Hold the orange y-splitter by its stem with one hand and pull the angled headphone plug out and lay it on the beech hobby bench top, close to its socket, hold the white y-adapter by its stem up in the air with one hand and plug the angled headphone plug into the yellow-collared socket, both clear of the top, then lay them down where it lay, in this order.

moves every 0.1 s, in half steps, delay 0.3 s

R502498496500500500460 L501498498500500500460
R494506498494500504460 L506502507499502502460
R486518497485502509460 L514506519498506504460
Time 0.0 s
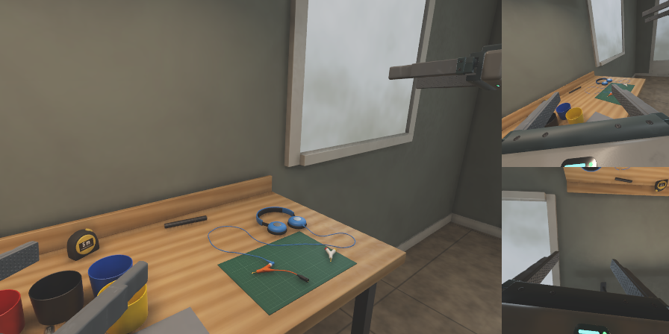C517 R584499414436507577423486437128e696544363 L454550321519512597598505480128e456595190

R468544500468504520460 L528516544496514509460
R448568500449506531460 L540526570492522514460
R431590500434510540471e380582551 L553536593490528520469
R423602499425514545500e365590546 L560542607489530521500
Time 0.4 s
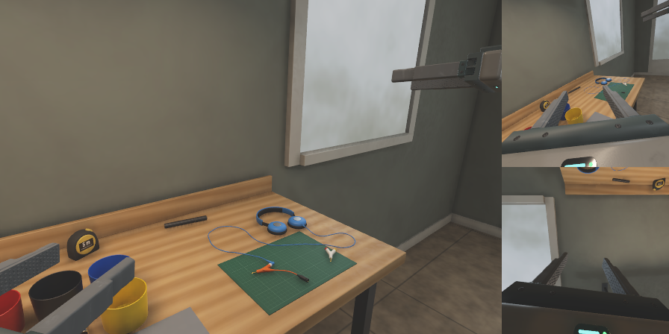C517 R583501414436509577424481438071e695545364 L455551323521513597597506478072e456595191

R419606497423518546500e358592537 L566544609488532523500
R418608495420522547500e358588526 L566542609488532523500
R418608495421526546500e358584516 L566540609488532523500
R418610495421530546500e358582505 L565542611488532523500
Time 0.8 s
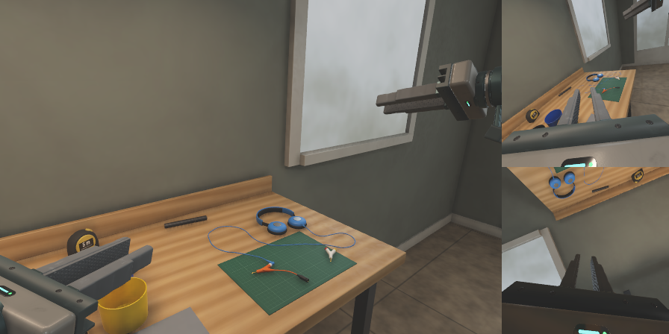C517 R572516415437523574429444457026e679557371 L463557338534521592592515463026e454594206

R417608497422534544500e358580494 L567542611488534523500
R417610497423538542500e359578486 L567542611488534523500
R417608497423542540500e361574476 L567542611488532525500
R417610497427544537500e363570466 L566542609488532525500
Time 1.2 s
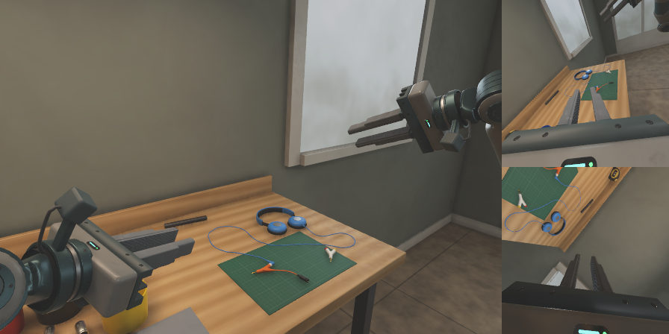C517 R559534415439539569445417498026e656571375 L474565357547531583581523446026e454589227

R419608497427548535500 L561538600490528524500
R419608497428550533500 L552532584492524519500
R419608497428554533500 L536522560495516513500
R418608495431558532500 L521512534496510509500
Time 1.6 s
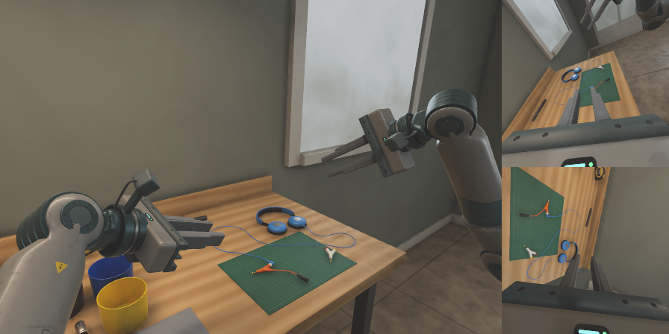C517 R545552415444555562470417546026e634583371 L485572376557544570565528429026e458581250

R418608495432562529500
R418610495436564526500
R420610495436566524500e383524433
R425614498440568521500e389518433
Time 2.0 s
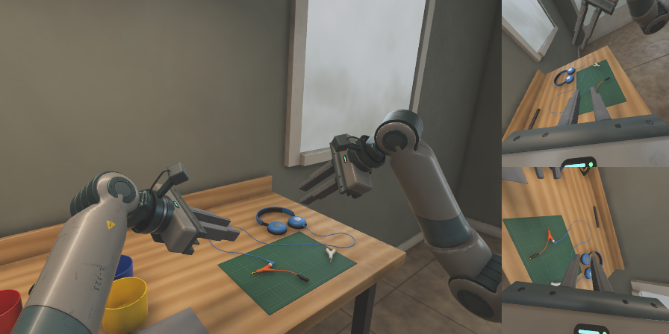C517 R531571416450568553504441581026e613592363 L491576386560550562555530422026e463573265

R436612498442568520500
R444608499446566515500
R460588499459554511500
R473560498472538506500
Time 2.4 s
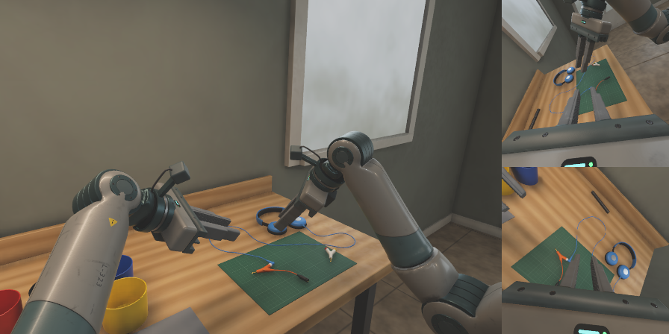C517 R518590415458580542542476587026e594597353 L491576386560551562555531422026e463573266

R487532499486522503500
R496512500
R500502500499504502500
hold
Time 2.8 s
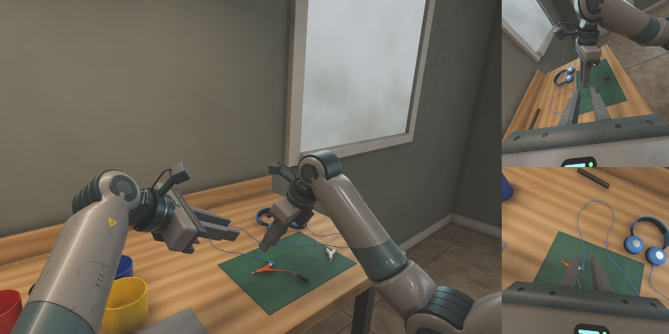C517 R511604415464587534567498574026e583598345 L491576386560551562555531422026e463573266

hold
hold
hold
hold
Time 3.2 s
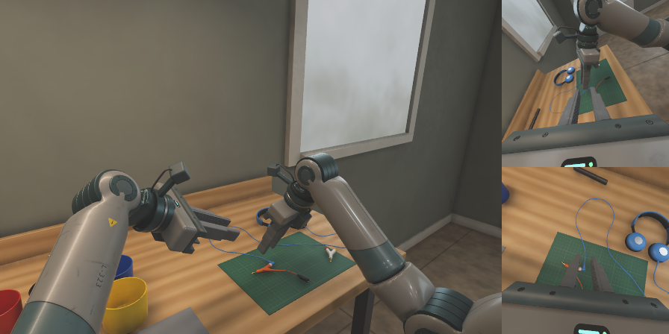C517 R511605415465587534569500572026e581598344 L491576386560551562555531422026e463573266

R503496499 L503496497
R503494499
L503496497
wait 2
R501500498498500499491 L503498499500500500494
R502508496495498496500 L506504502498500499500
R502520496490498492500 L510512506497500501500
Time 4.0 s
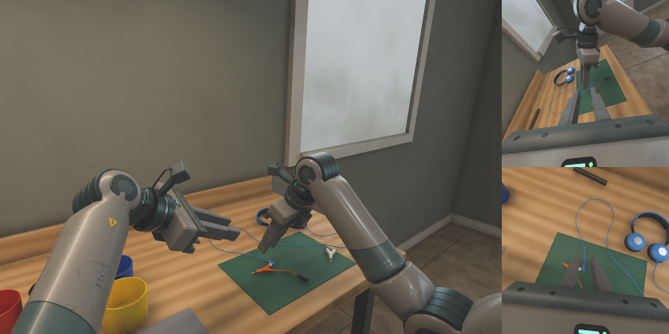C517 R511604415465587534569500572026e582598344 L491576386560551562555531422026e463573265

R503534497486498486500 L516528515494500504500
R503546497485498483500 L523540524491500507500
R503544497486498486500 L527550530488500508500
R503538499 L530554534486500507500
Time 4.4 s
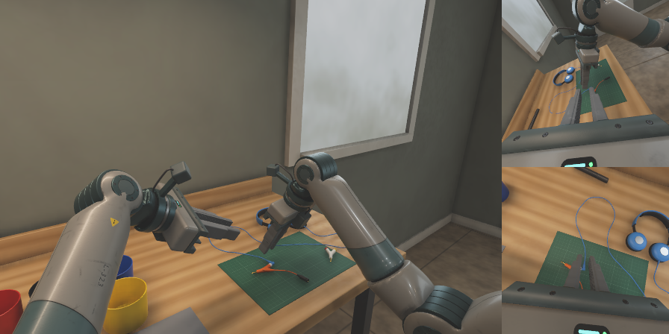C517 R511606415466589532568500573017e581597345 L491577386560551562555530422020e463573266

R503526499495498496500 L530554534486500507500
R501516498 L530554534487500510500
L530552532487500510500
R501508498500500500483 L527550530488500508500
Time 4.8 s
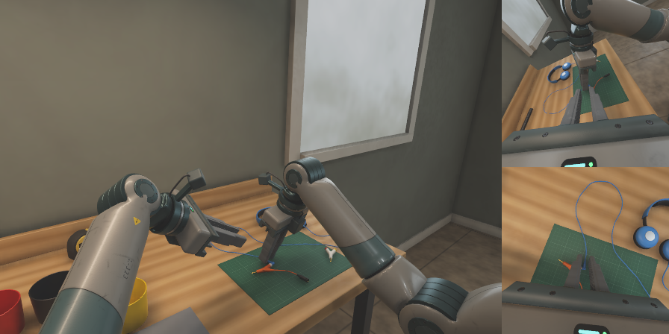C517 R511613415473593524568500574017e580594346 L495584391558557558554527420020e467572271

L521540524491500505500
L513526516494500504500
hold
hold
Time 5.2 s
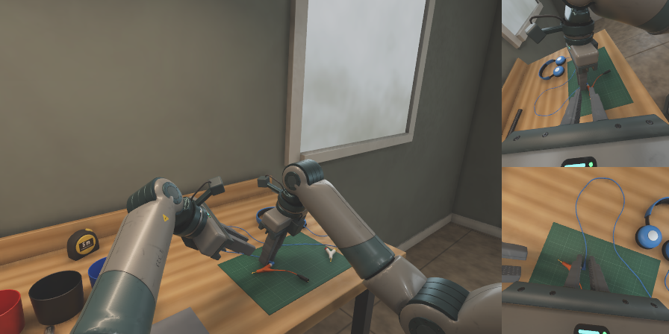C517 R511614415474593524567500574011e580594346 L500593397556563554552524418020e473569278

hold
hold
hold
hold
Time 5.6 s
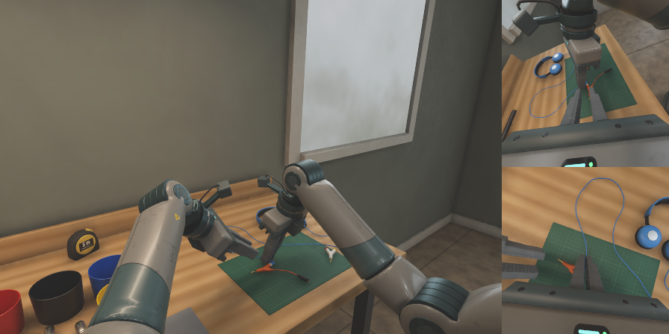C517 R511614415473593524567500574005e580594346 L501597399555566552552522417020e475568281

hold
R499502497 L502502501
R499494497500498500500 L504506502
R496480498502492501500 L507512505
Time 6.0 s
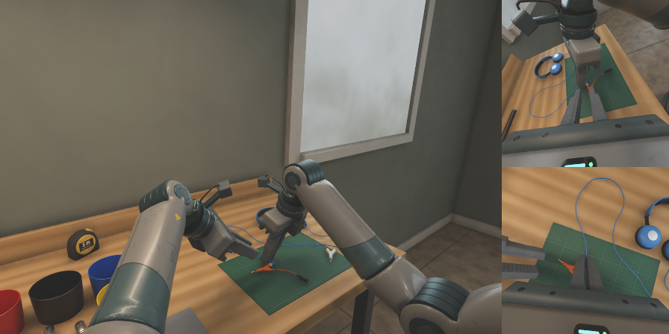C517 R511614415473593524567500574005e580594346 L501597399555566552552522417020e475568281

R492464499506484502500 L509516506
R491454501507478503500 L511516505
R491456501507478503500 L511514505
R493468501505484504500 L507510503
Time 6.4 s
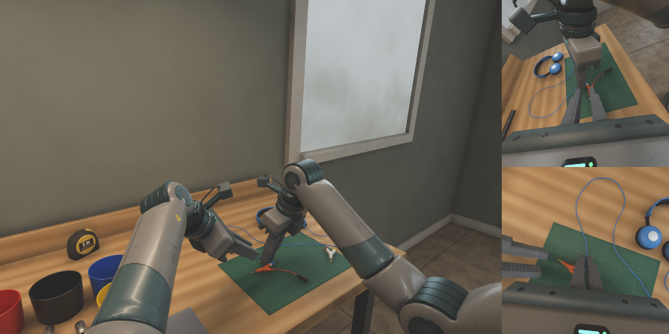C517 R511614415473593524566500575005e580594346 L502598400555566552552522417020e476568281

R496482500503490503500
hold
hold
hold
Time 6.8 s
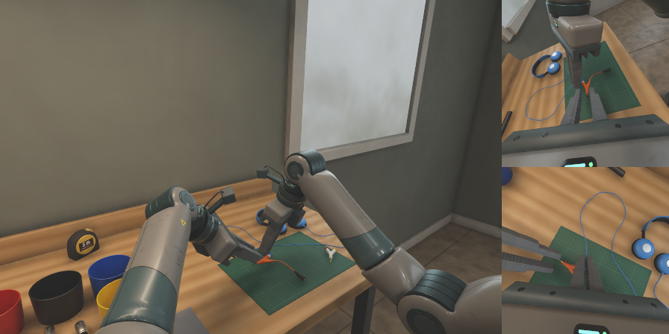C517 R509607416469592524557498582005e580592349 L503601401555566552552522417020e477569282

hold
hold
R499498497
L500498496
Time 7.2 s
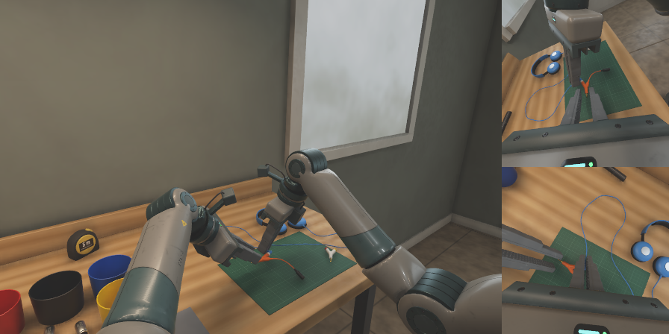C517 R509607416468592524556498583005e580592349 L503601401555566552552522417020e478569282

hold
hold
L502496496
hold
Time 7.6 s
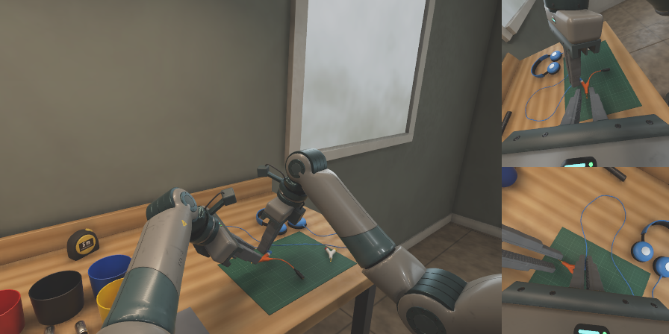C517 R509607416468592524556498583005e580592349 L503601401555566552552522417020e478569282

hold
L504502500498500499500
L509506504494502498500
L518512509491504494500
L523516513491504494500
L521518513
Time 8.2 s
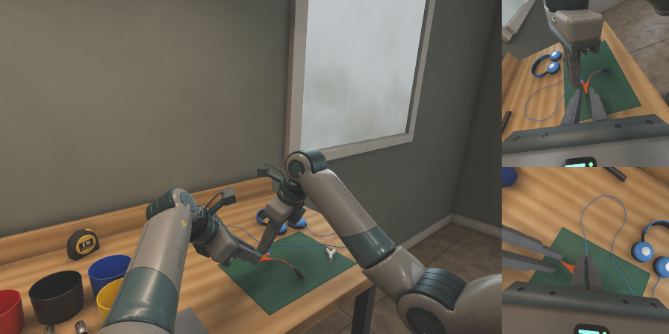C517 R509607416468592524556498583005e580592349 L503602401555566552552522417020e477569282

L518514509496502498500
L511508505
hold
hold
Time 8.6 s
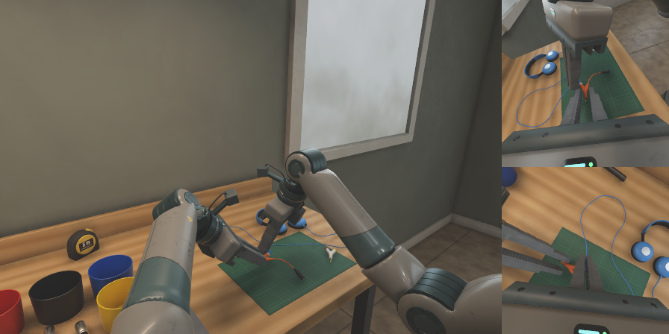C517 R509607416468592524556498583005e580592349 L506604404558566547551517415020e482566287

hold
L501498498500500500480
hold
hold
hold
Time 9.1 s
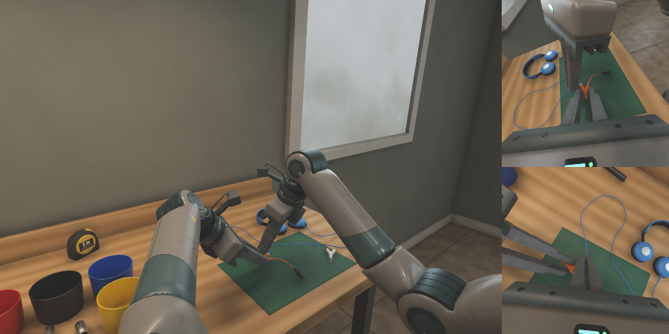C517 R509607416468592524556498583005e580592349 L507605404558567547550516415020e484565289

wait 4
R501498498501498498500
R504498502
R506498507500494500500
R510498513500494500500
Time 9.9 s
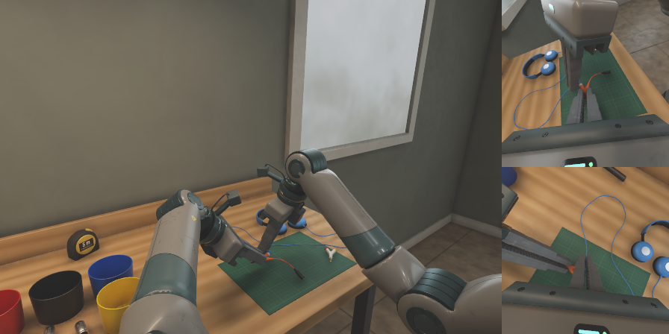C517 R509607416468592524556498583005e580592349 L507606405558567547550516415008e484564289

R514498519
R519498523
R525496529503502499500 L496498490
R524496531503504499500
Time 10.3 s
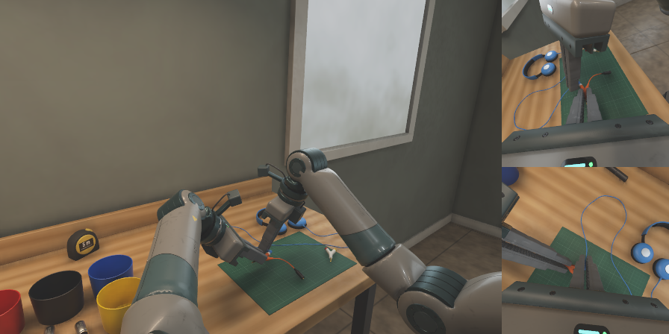C517 R509607417467592522553499585005e581591350 L508605405558566547550516415008e485564289

R520496525502506501500
R515496517
R510498508
hold
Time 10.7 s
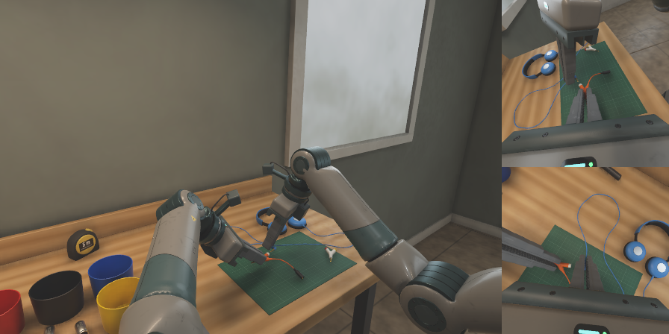C517 R513607422468592523554498584005e583590352 L507606405558567547550516415007e484565289

hold
hold
R501502498 L502504494
R503510499499500497500 L502512494500502500500
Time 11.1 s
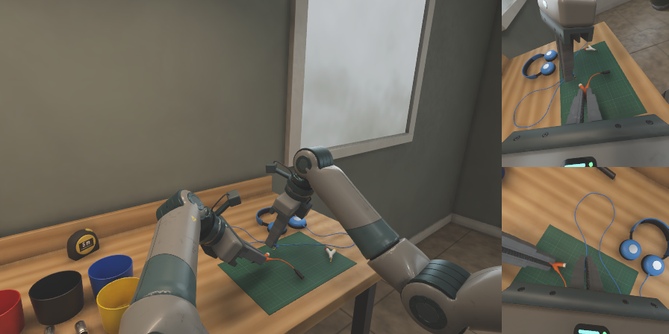C517 R514607424468592524556498583005e584590353 L507606404558567547550516415007e484565289

R506522502 L505522493501504503500
R507530503 L506530491
R507532503498500499500 L506530491
R506526500 L503524493500502500500
R504516500
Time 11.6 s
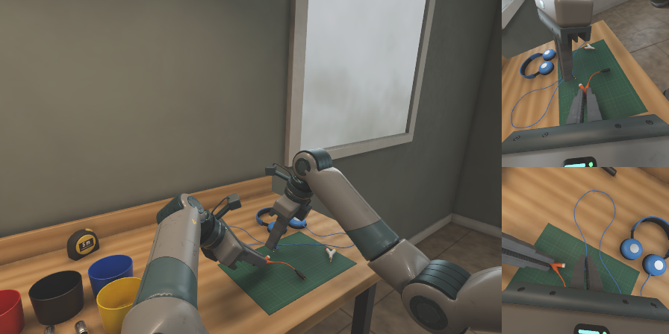C517 R515609424469592523556498583005e584590353 L508608404558567546549516414007e485565289

R503510499500502500514 L502506496500502500510
L502500496500500500508
hold
hold
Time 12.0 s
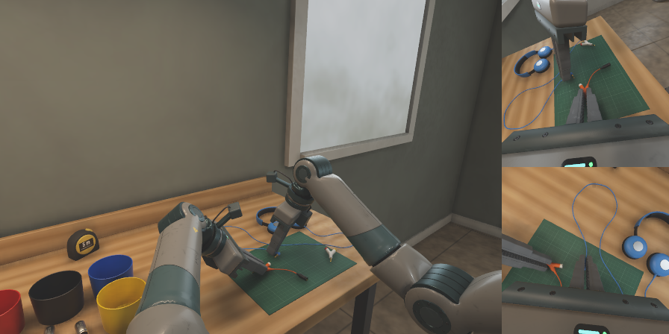C517 R515614425469592523556498583006e586592353 L508612404559567545548516414007e486567289

hold
hold
hold
hold
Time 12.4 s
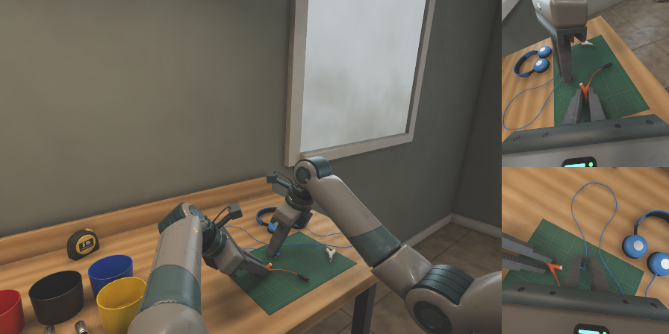C517 R516614425469592523556498583019e586592352 L508612404559567545548516414015e486566289

hold
hold
hold
R502490496 L500490496
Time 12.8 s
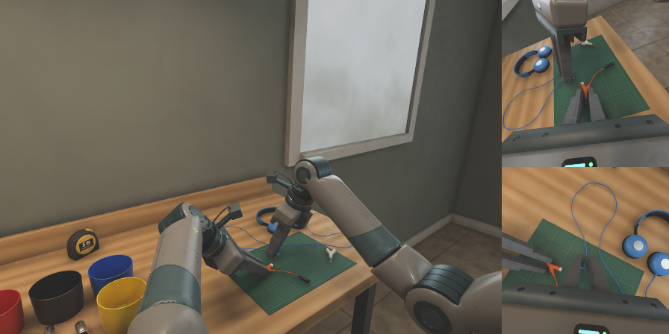C517 R516614425469592523556498583019e586592352 L508613404559567545548516414015e486566289

R505482498 L500482494500498500500
R520468508 L516470498501490498500
R540460525498500499500 L537462504500478496500e494534478
R565462548 L571462516499462491500e504556474
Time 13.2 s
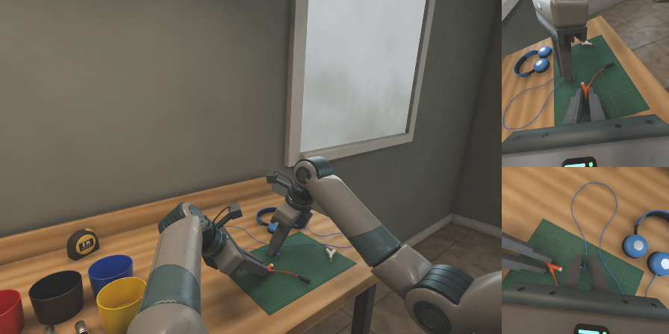C517 R516614424469592523556498583019e586592352 L508612404559567545548516414015e486566289

R585466567496502498507 L600466525499450487511e518564477
R598472579496504498500 L621472532500442485500e536564485
R601474582 L630476536500440483500e554558496
R591476574498504499500 L632484536500438483500e574552509
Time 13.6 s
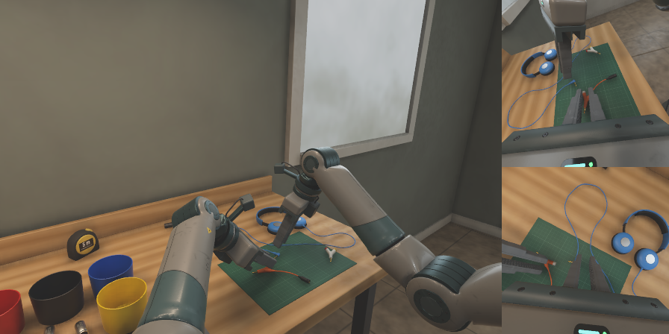C517 R522609429470593522556499583019e588590356 L515607405553566553560514421015e484571286

R577480561 L630492536500438483500e597552516
R553486541499502497500 L625498533502440484500e601538524
R530490523 L611500530502444484500e586516528
L582500522503458488500e559498526
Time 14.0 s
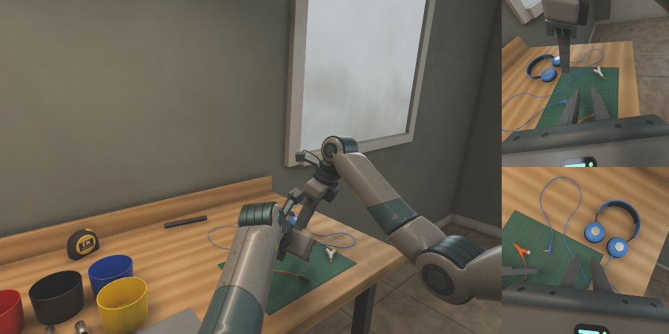C517 R538605443471593521558500582026e596584364 L535604412538563568584508446026e491581284

L551500512501472492500e535490521
L524498505502486496500e518490514
hold
hold
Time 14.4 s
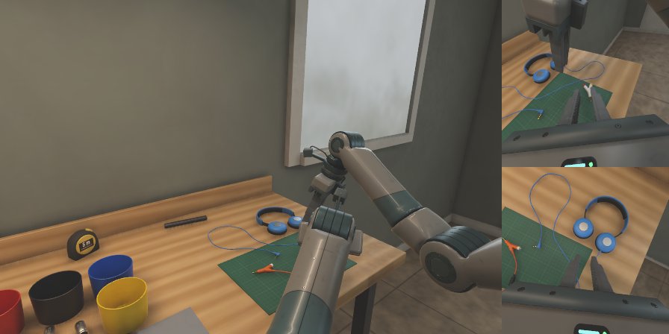C517 R543604447471594520558500581026e599580367 L553605417522560577596501472026e506585288

hold
L502498496
hold
L502502501500500500491
L502510505e500490506
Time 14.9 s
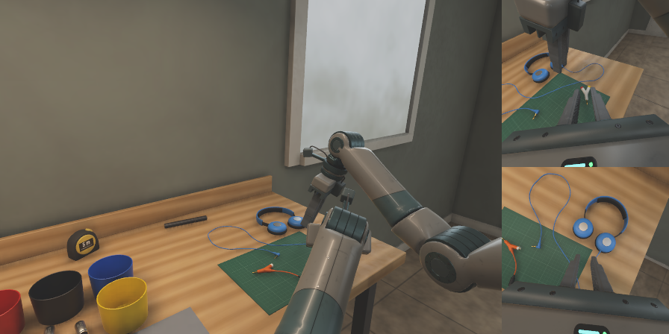C517 R543604447472594521558500581026e599580367 L555605418519560578597500477026e508585289

L503520510500502500500e497482512
L503530514e493476512
L501534513e493476512
L501532507e494480510
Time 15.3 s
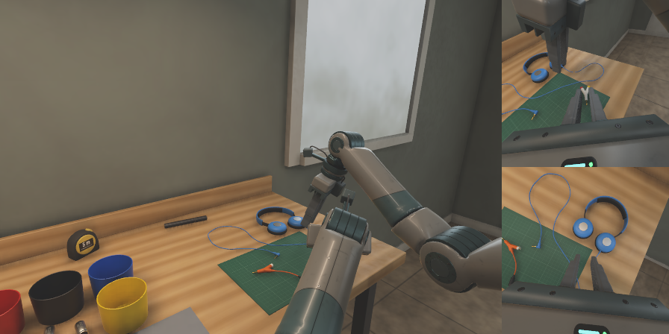C517 R543604447472594521558500581026e599580367 L555606418519560578597500476017e508584290

L500524500e495488507
L499516497
hold
hold
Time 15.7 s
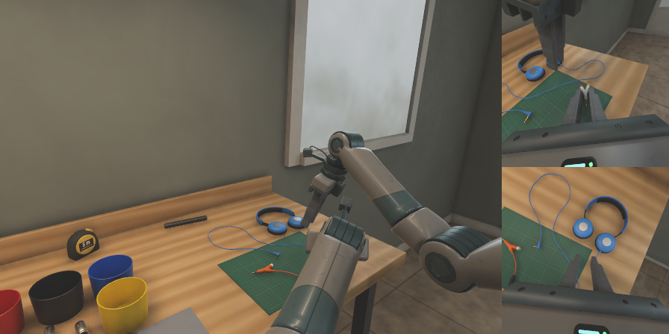C517 R543604447472594521558500581026e599580367 L556612421519560578597500476017e506581291

hold
hold
L499504497498500499483
hold
hold
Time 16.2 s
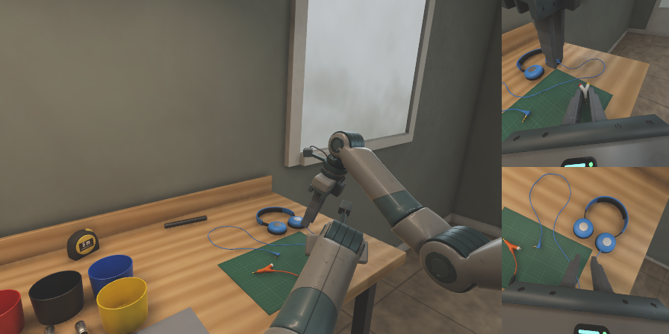C517 R543604447472594521558500581026e599580367 L555613421520559578597500476017e506581291

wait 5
L499494497
L494482498
L476460497499498497500
L455438495499494493500
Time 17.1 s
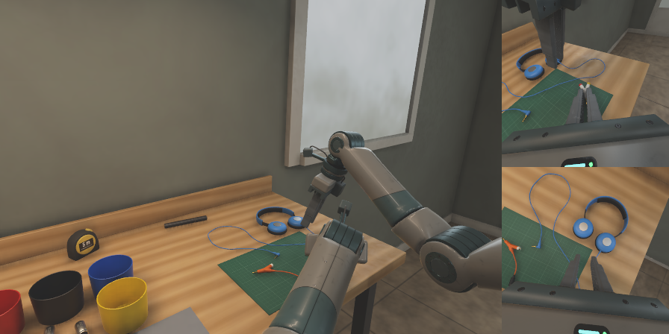C517 R543604447472594521558500581026e599580367 L555613421520559578597500476008e506581291

L425430493496492488500
R498496495 L401432494496490483500
R488498487503500503500 L383440496497490481500
R472500473504498506500 L373448494497488481500
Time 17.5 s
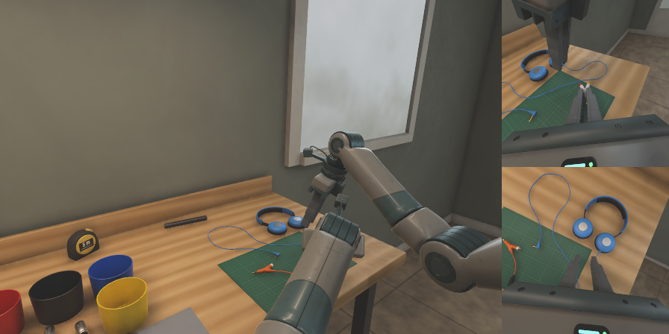C517 R543604447472594520558500581026e599580368 L552608421520560578597498477008e503579291

R446504452506496511500 L369452494497488481500
R423506434509492515500 L369456494497488481500
R407506421512490518500 L369456494497488481500
R401508414512490518500 L375460495496488483500
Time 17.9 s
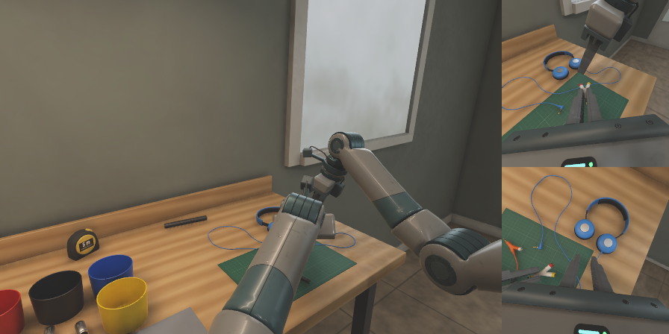C517 R542604446470593521558500581026e599582366 L535599420521560578598488483008e492574289

R404508418512492518500e461554437 L395466494497490486500
R413506426510492517500 L420472495497492490500
R438504447507494514500 L452482496
R462502465 L477490497499496497500
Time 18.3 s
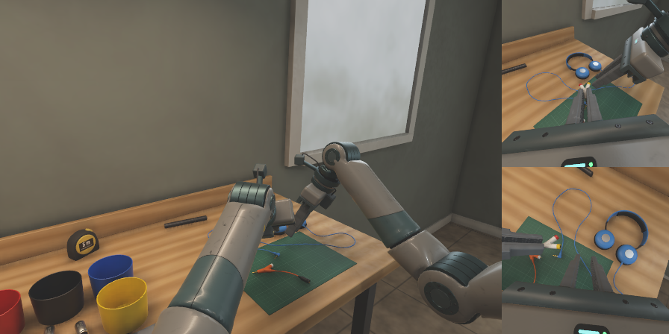C517 R528605435461589525554500584026e595591358 L513592420522559578597477490008e483570285

R483500482 L493496497
hold
hold
hold
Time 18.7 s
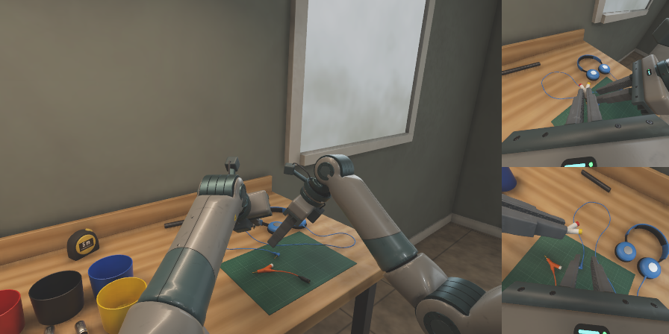C517 R516606425454584528551500586026e590598350 L503589419522559578596473493008e479567284

hold
R501504498502502501491
R501514498502506501500
R501526498502508501500
R501534498500510500500
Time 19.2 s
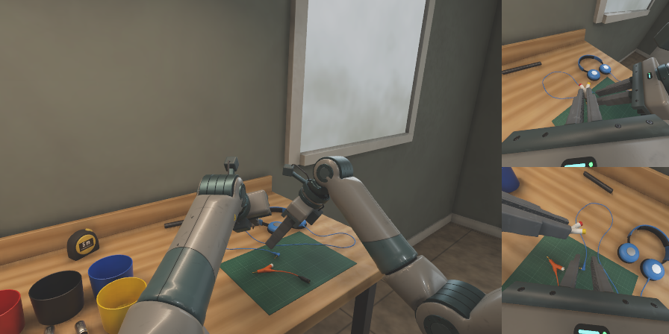C517 R515607424453584528551500586026e590598350 L503589419522559578596473494008e479567284

R501532498500508500500
R501524498
R501514498
hold
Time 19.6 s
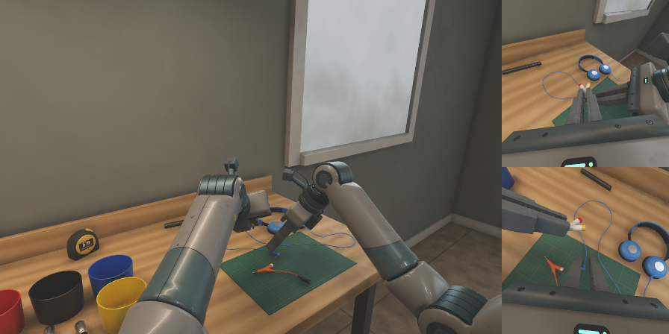C517 R515610424454583530554500584017e590600348 L503589419522559578596473494008e479567284

hold
hold
R502500496500500500483
hold
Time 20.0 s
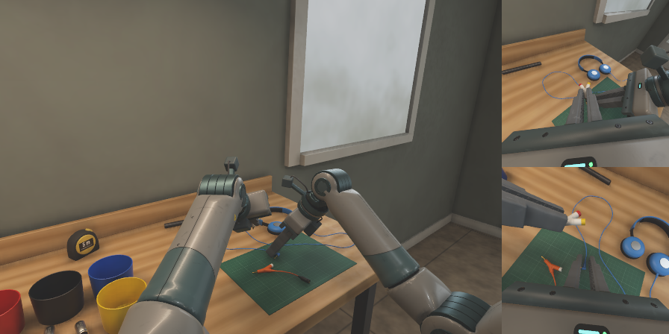C517 R516614425454583531556500583017e591602346 L503589419522559578596473494008e479567284

hold
hold
hold
hold
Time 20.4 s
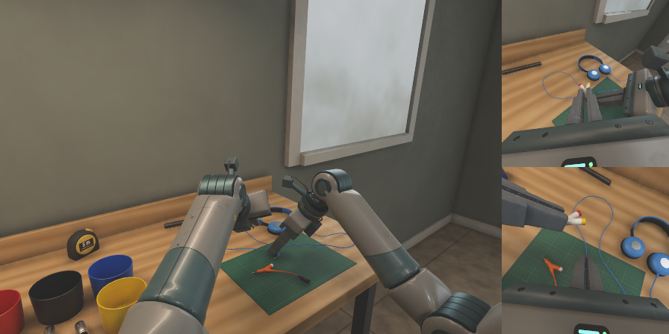C517 R516614424454583531556500583005e591602346 L503589419522559578596473494008e479567284

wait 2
R502492501
R503480503501500498500
R503452514500496494500
R502426527501492492500
R491406544501488487500
R477400556502486486500
R460404557502486484500
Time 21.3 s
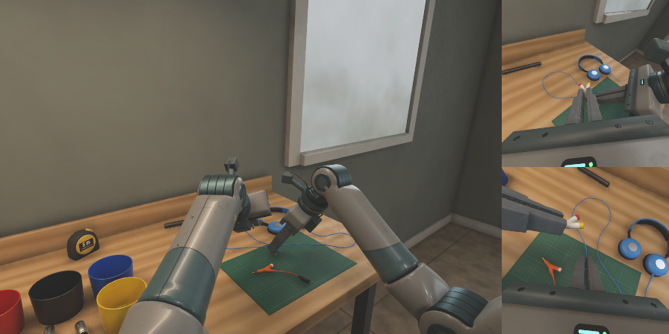C517 R516610426455584531555499583005e591600347 L503589420522559578596473494008e479567284

R449414551502488484500
R452436528503492488500
R460458508503494493500
R474480489
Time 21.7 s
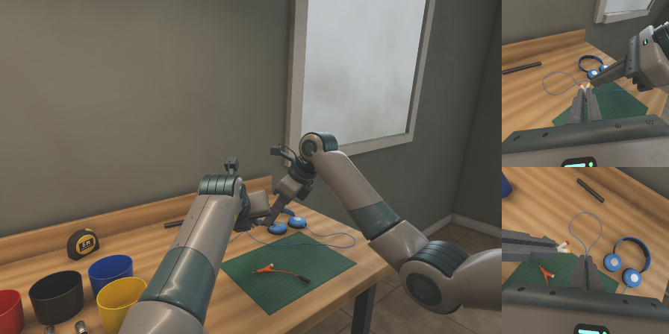C517 R512595435460588528548494587005e585584359 L503589420521559578596473494008e479567284

R483490484
R491496485
hold
hold
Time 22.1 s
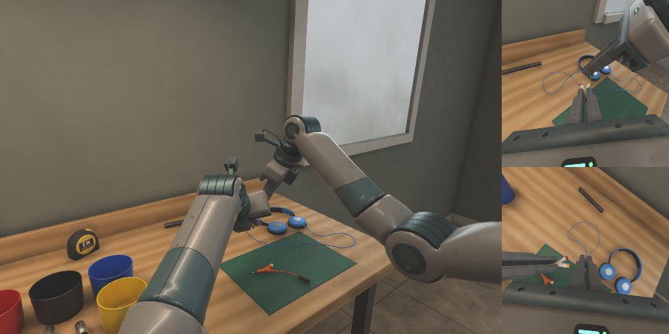C517 R505588437463589527545491589005e579571363 L503589419522559578596473494008e479567284

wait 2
R500498494
R500498494497500501500
R499498491
R498498488
R497498486
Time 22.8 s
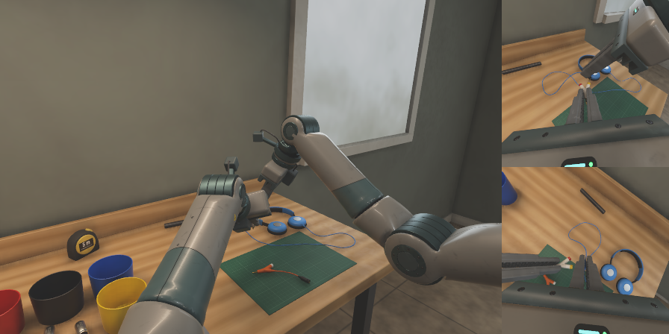C517 R505588436463589527545491589005e578572362 L503589419522559578596473494008e479567284

R497498486
R497498486
R496498488
R496498490
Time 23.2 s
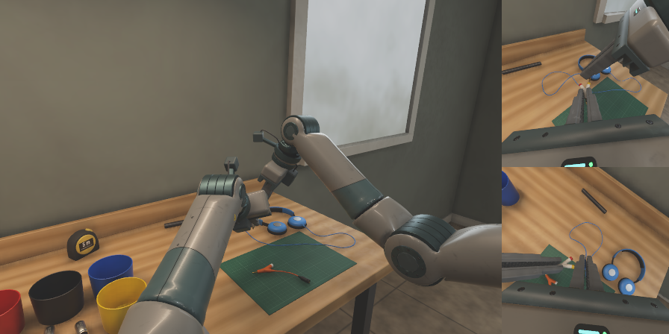C517 R504589434463589526545492589005e578572362 L503589419522559578596473494008e479567284

R497498490
hold
hold
hold
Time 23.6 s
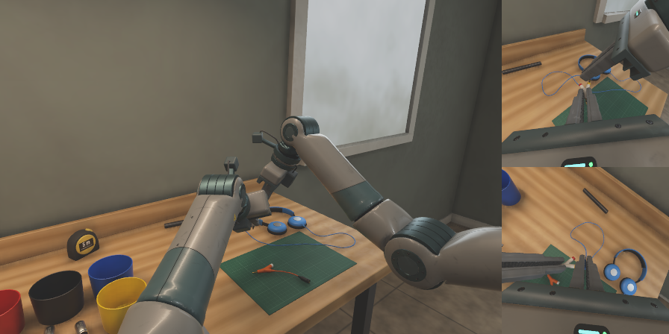C517 R504589433463589527545492589005e578573361 L502589419521559577596473494008e479567284

R497496492497502501500
R496496488497504501500
R494498483497508503500
R494500478494510504500
R490500477
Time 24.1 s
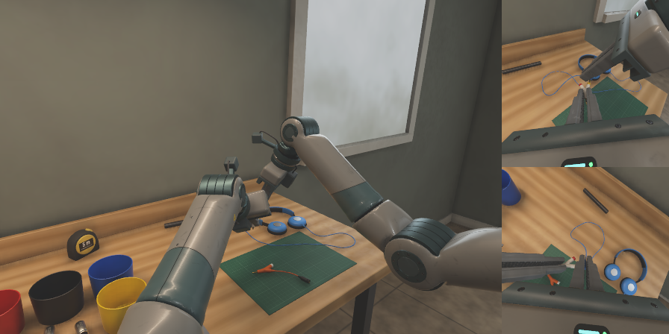C517 R504589433463589527545492589005e577573361 L502589419522560577596473494008e479567284

R492500477497502501500
R491498479503500497500 L503496503503500499500
R491498479509500495500
R491496479509504495500
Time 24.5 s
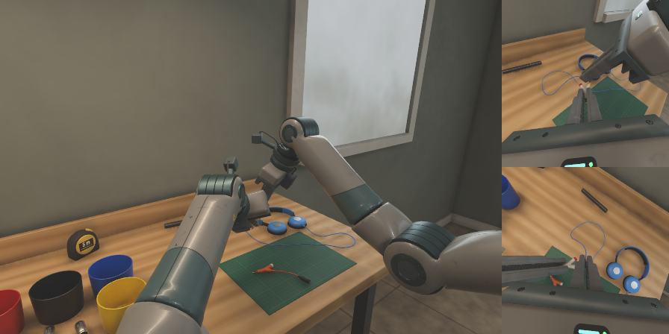C517 R503589431463589527550494587005e577574359 L502589419522560577596473494008e479567284

R494498478505508498500
R493498480497510503500
R495500481488508508500
R493500480484502508500
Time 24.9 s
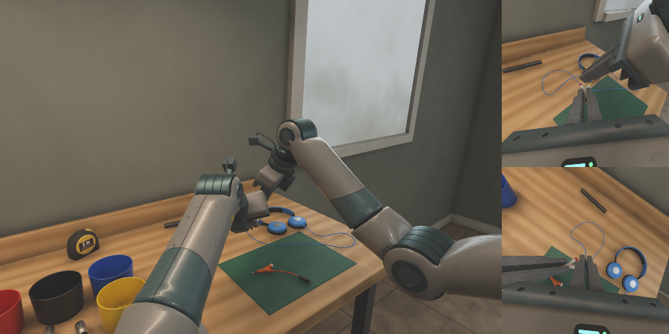C517 R503589430466588533551488585005e576576358 L502589418522560577596473494008e478567283

R494500483487498506500
R494500483493494501500
R493498484496492498500
R496496490499490497500
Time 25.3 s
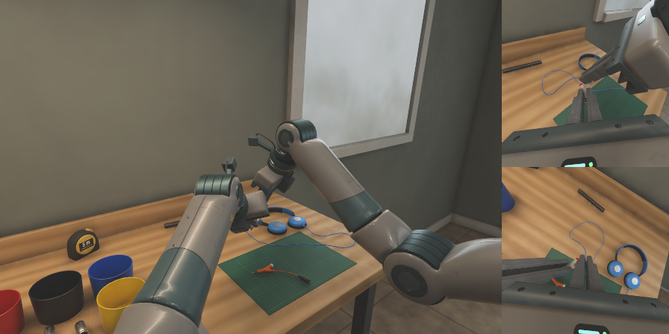C517 R503589430465588533555490583005e576577357 L502589418522560577596473494008e478567284

R500496496496488498500
R503496503496486500500
R506496507496486500500
R506496507496490500500
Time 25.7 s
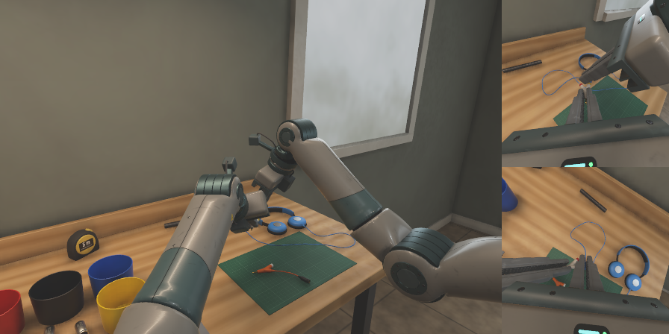C517 R502589430465588531552491585005e576576358 L502589418522560577596473494008e478567284

R504496506
hold
hold
hold
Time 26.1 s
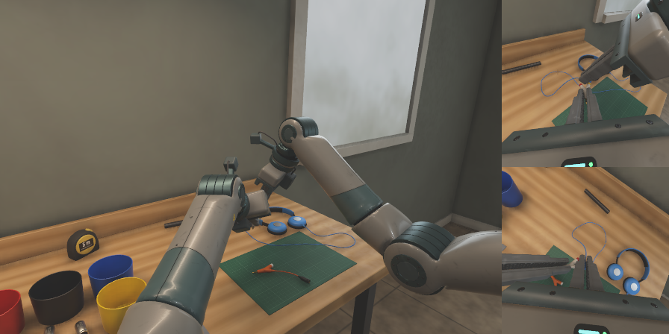C517 R503589431463589527546493588005e577574360 L503589420522559577596473494008e479567284

R501496498
R502498496 L499498493500500500518
R500498496
R499498493
L500496496
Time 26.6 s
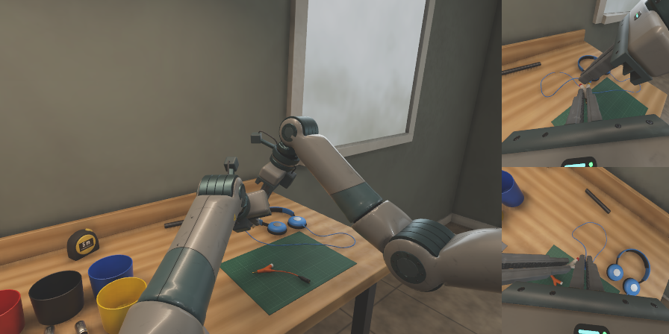C517 R503589431463589525545494589005e577573360 L503589420522559578596473494008e479567284

L499492491
R502496501500498500500 L496482479
R506496507 L491472464
R520496515501500503500 L486460449
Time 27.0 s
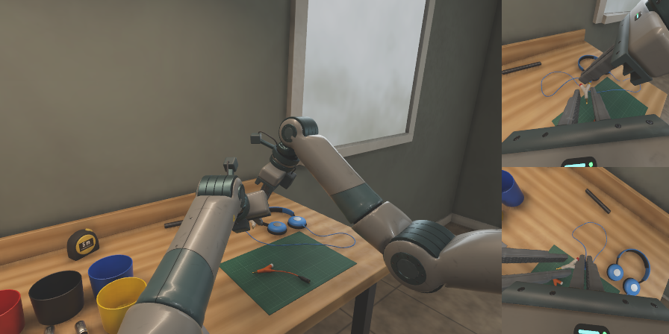C517 R503589431463589526545493589005e577574360 L502589419522559578596472494026e479567284

R537498520503502503500 L484452438
R570502513503506508500 L482448432
R598504503503508510500e558562495 L483448430
R622506491501510513500 L484450433
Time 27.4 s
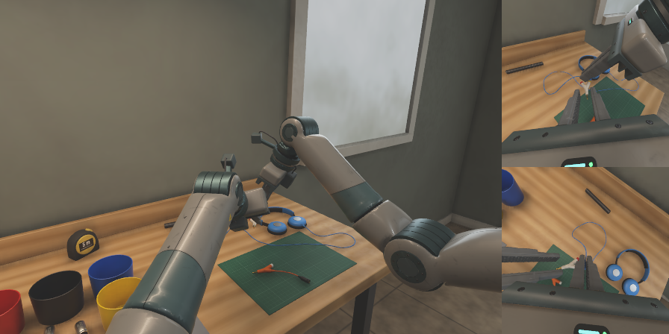C517 R504589432462589526545493589005e578573361 L501585415522559578596473494026e475568281

R632506482503510514500 L486454438
R638506478503510514500 L489464452
R638510478503510514500 L493476469
R631518480503510514500 L498486484
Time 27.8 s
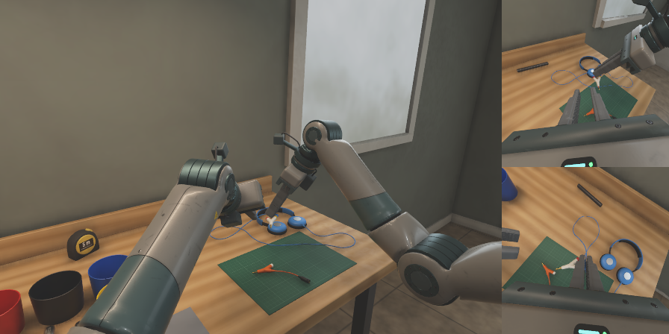C517 R517590433459586529548494587005e587583360 L498577404522559578596473494026e467567274

R622534482502510516500
R599562484502510516500
R579584487503510514500e562580432
R554592490502510512500
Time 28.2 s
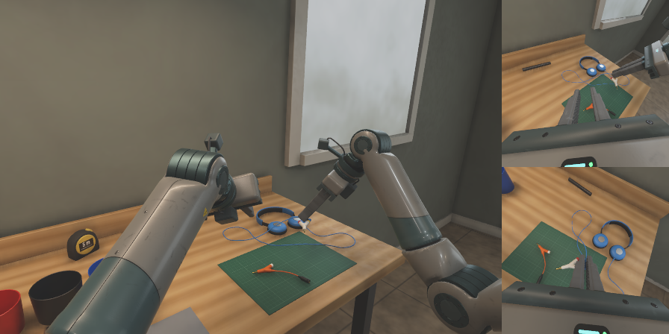C517 R539591431453582533554497584005e601596356 L497573398522559578596473494026e463566270

R538584492503508510500
R522564494
R512542496
R503520497
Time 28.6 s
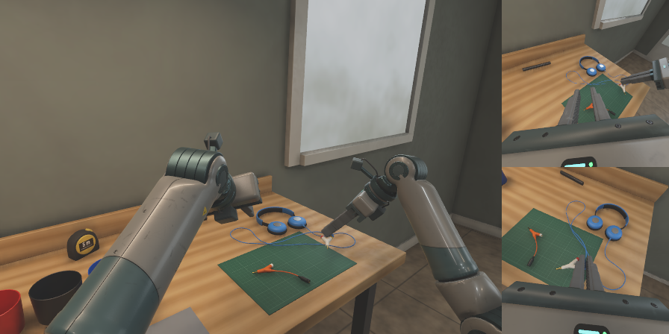C517 R554603429448577537559501581005e613609347 L497572398522559578596473494026e463566270

R501510498500500500510
R499502497500500500508
hold
hold
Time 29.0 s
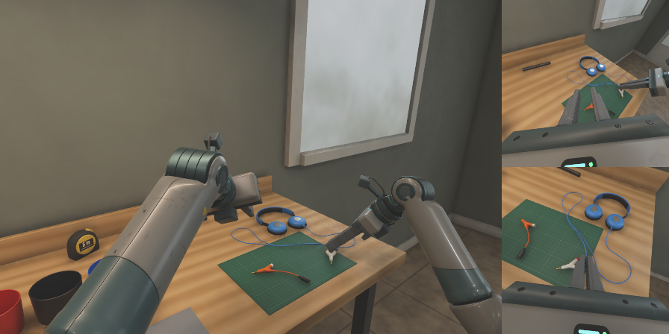C517 R556612428447575539560502580005e616615341 L497572398522559578596473494026e463566270

R501498498
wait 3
R502490496
R504480495
R505458493
R506438491
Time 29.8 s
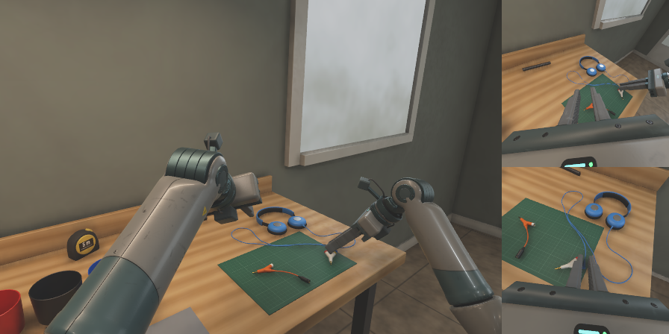C517 R556613428447576538560502580013e617615340 L497573398522559578596472494026e463566270

R505414493
R502398494500500500537e473456550
R502392496e479448558
R499398497e500446563
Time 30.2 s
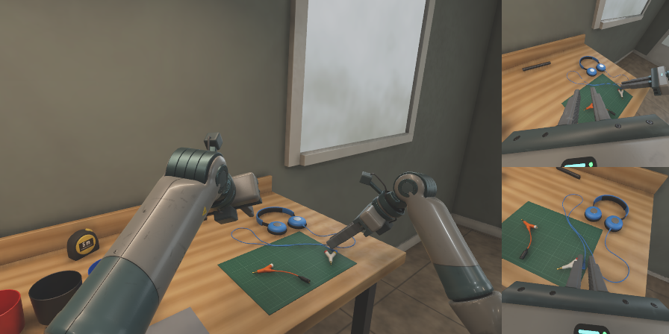C517 R557608428447575539560502580013e616613343 L497573398522559578596472494026e463566270

R501422498e519454553
R502448496e525466540
R502472496
hold
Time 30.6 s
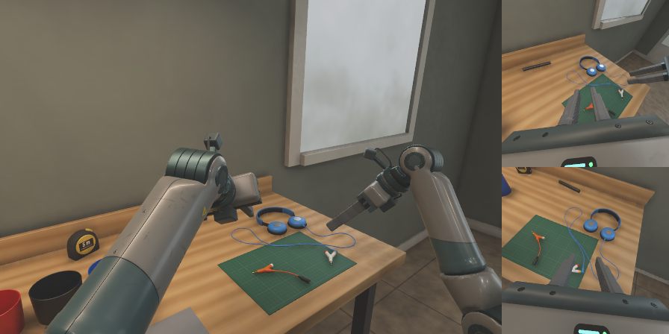C517 R557592427447575539560502580050e614606351 L496573398522559578596472494026e463566270

hold
hold
hold
hold
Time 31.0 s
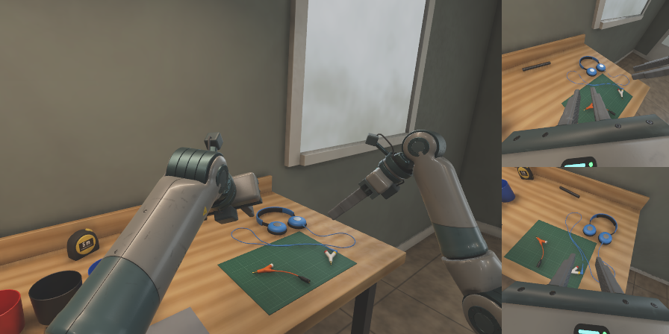C517 R558585428447576539560502580050e617602356 L497573398522559578596473494026e463566270

hold
hold
hold
hold
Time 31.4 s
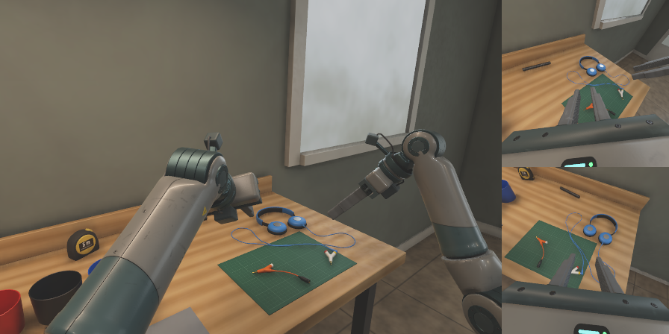C517 R558585428447575539560502580050e617602356 L497573398522559578596473494026e463566270

hold
hold
hold
hold
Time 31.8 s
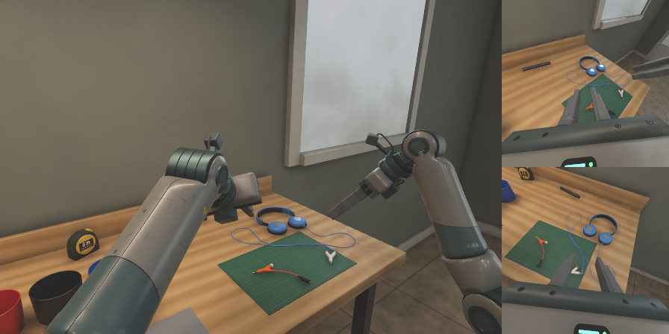C517 R558585428447575539560502580050e617602356 L497573398522559578596473494026e463566270

done
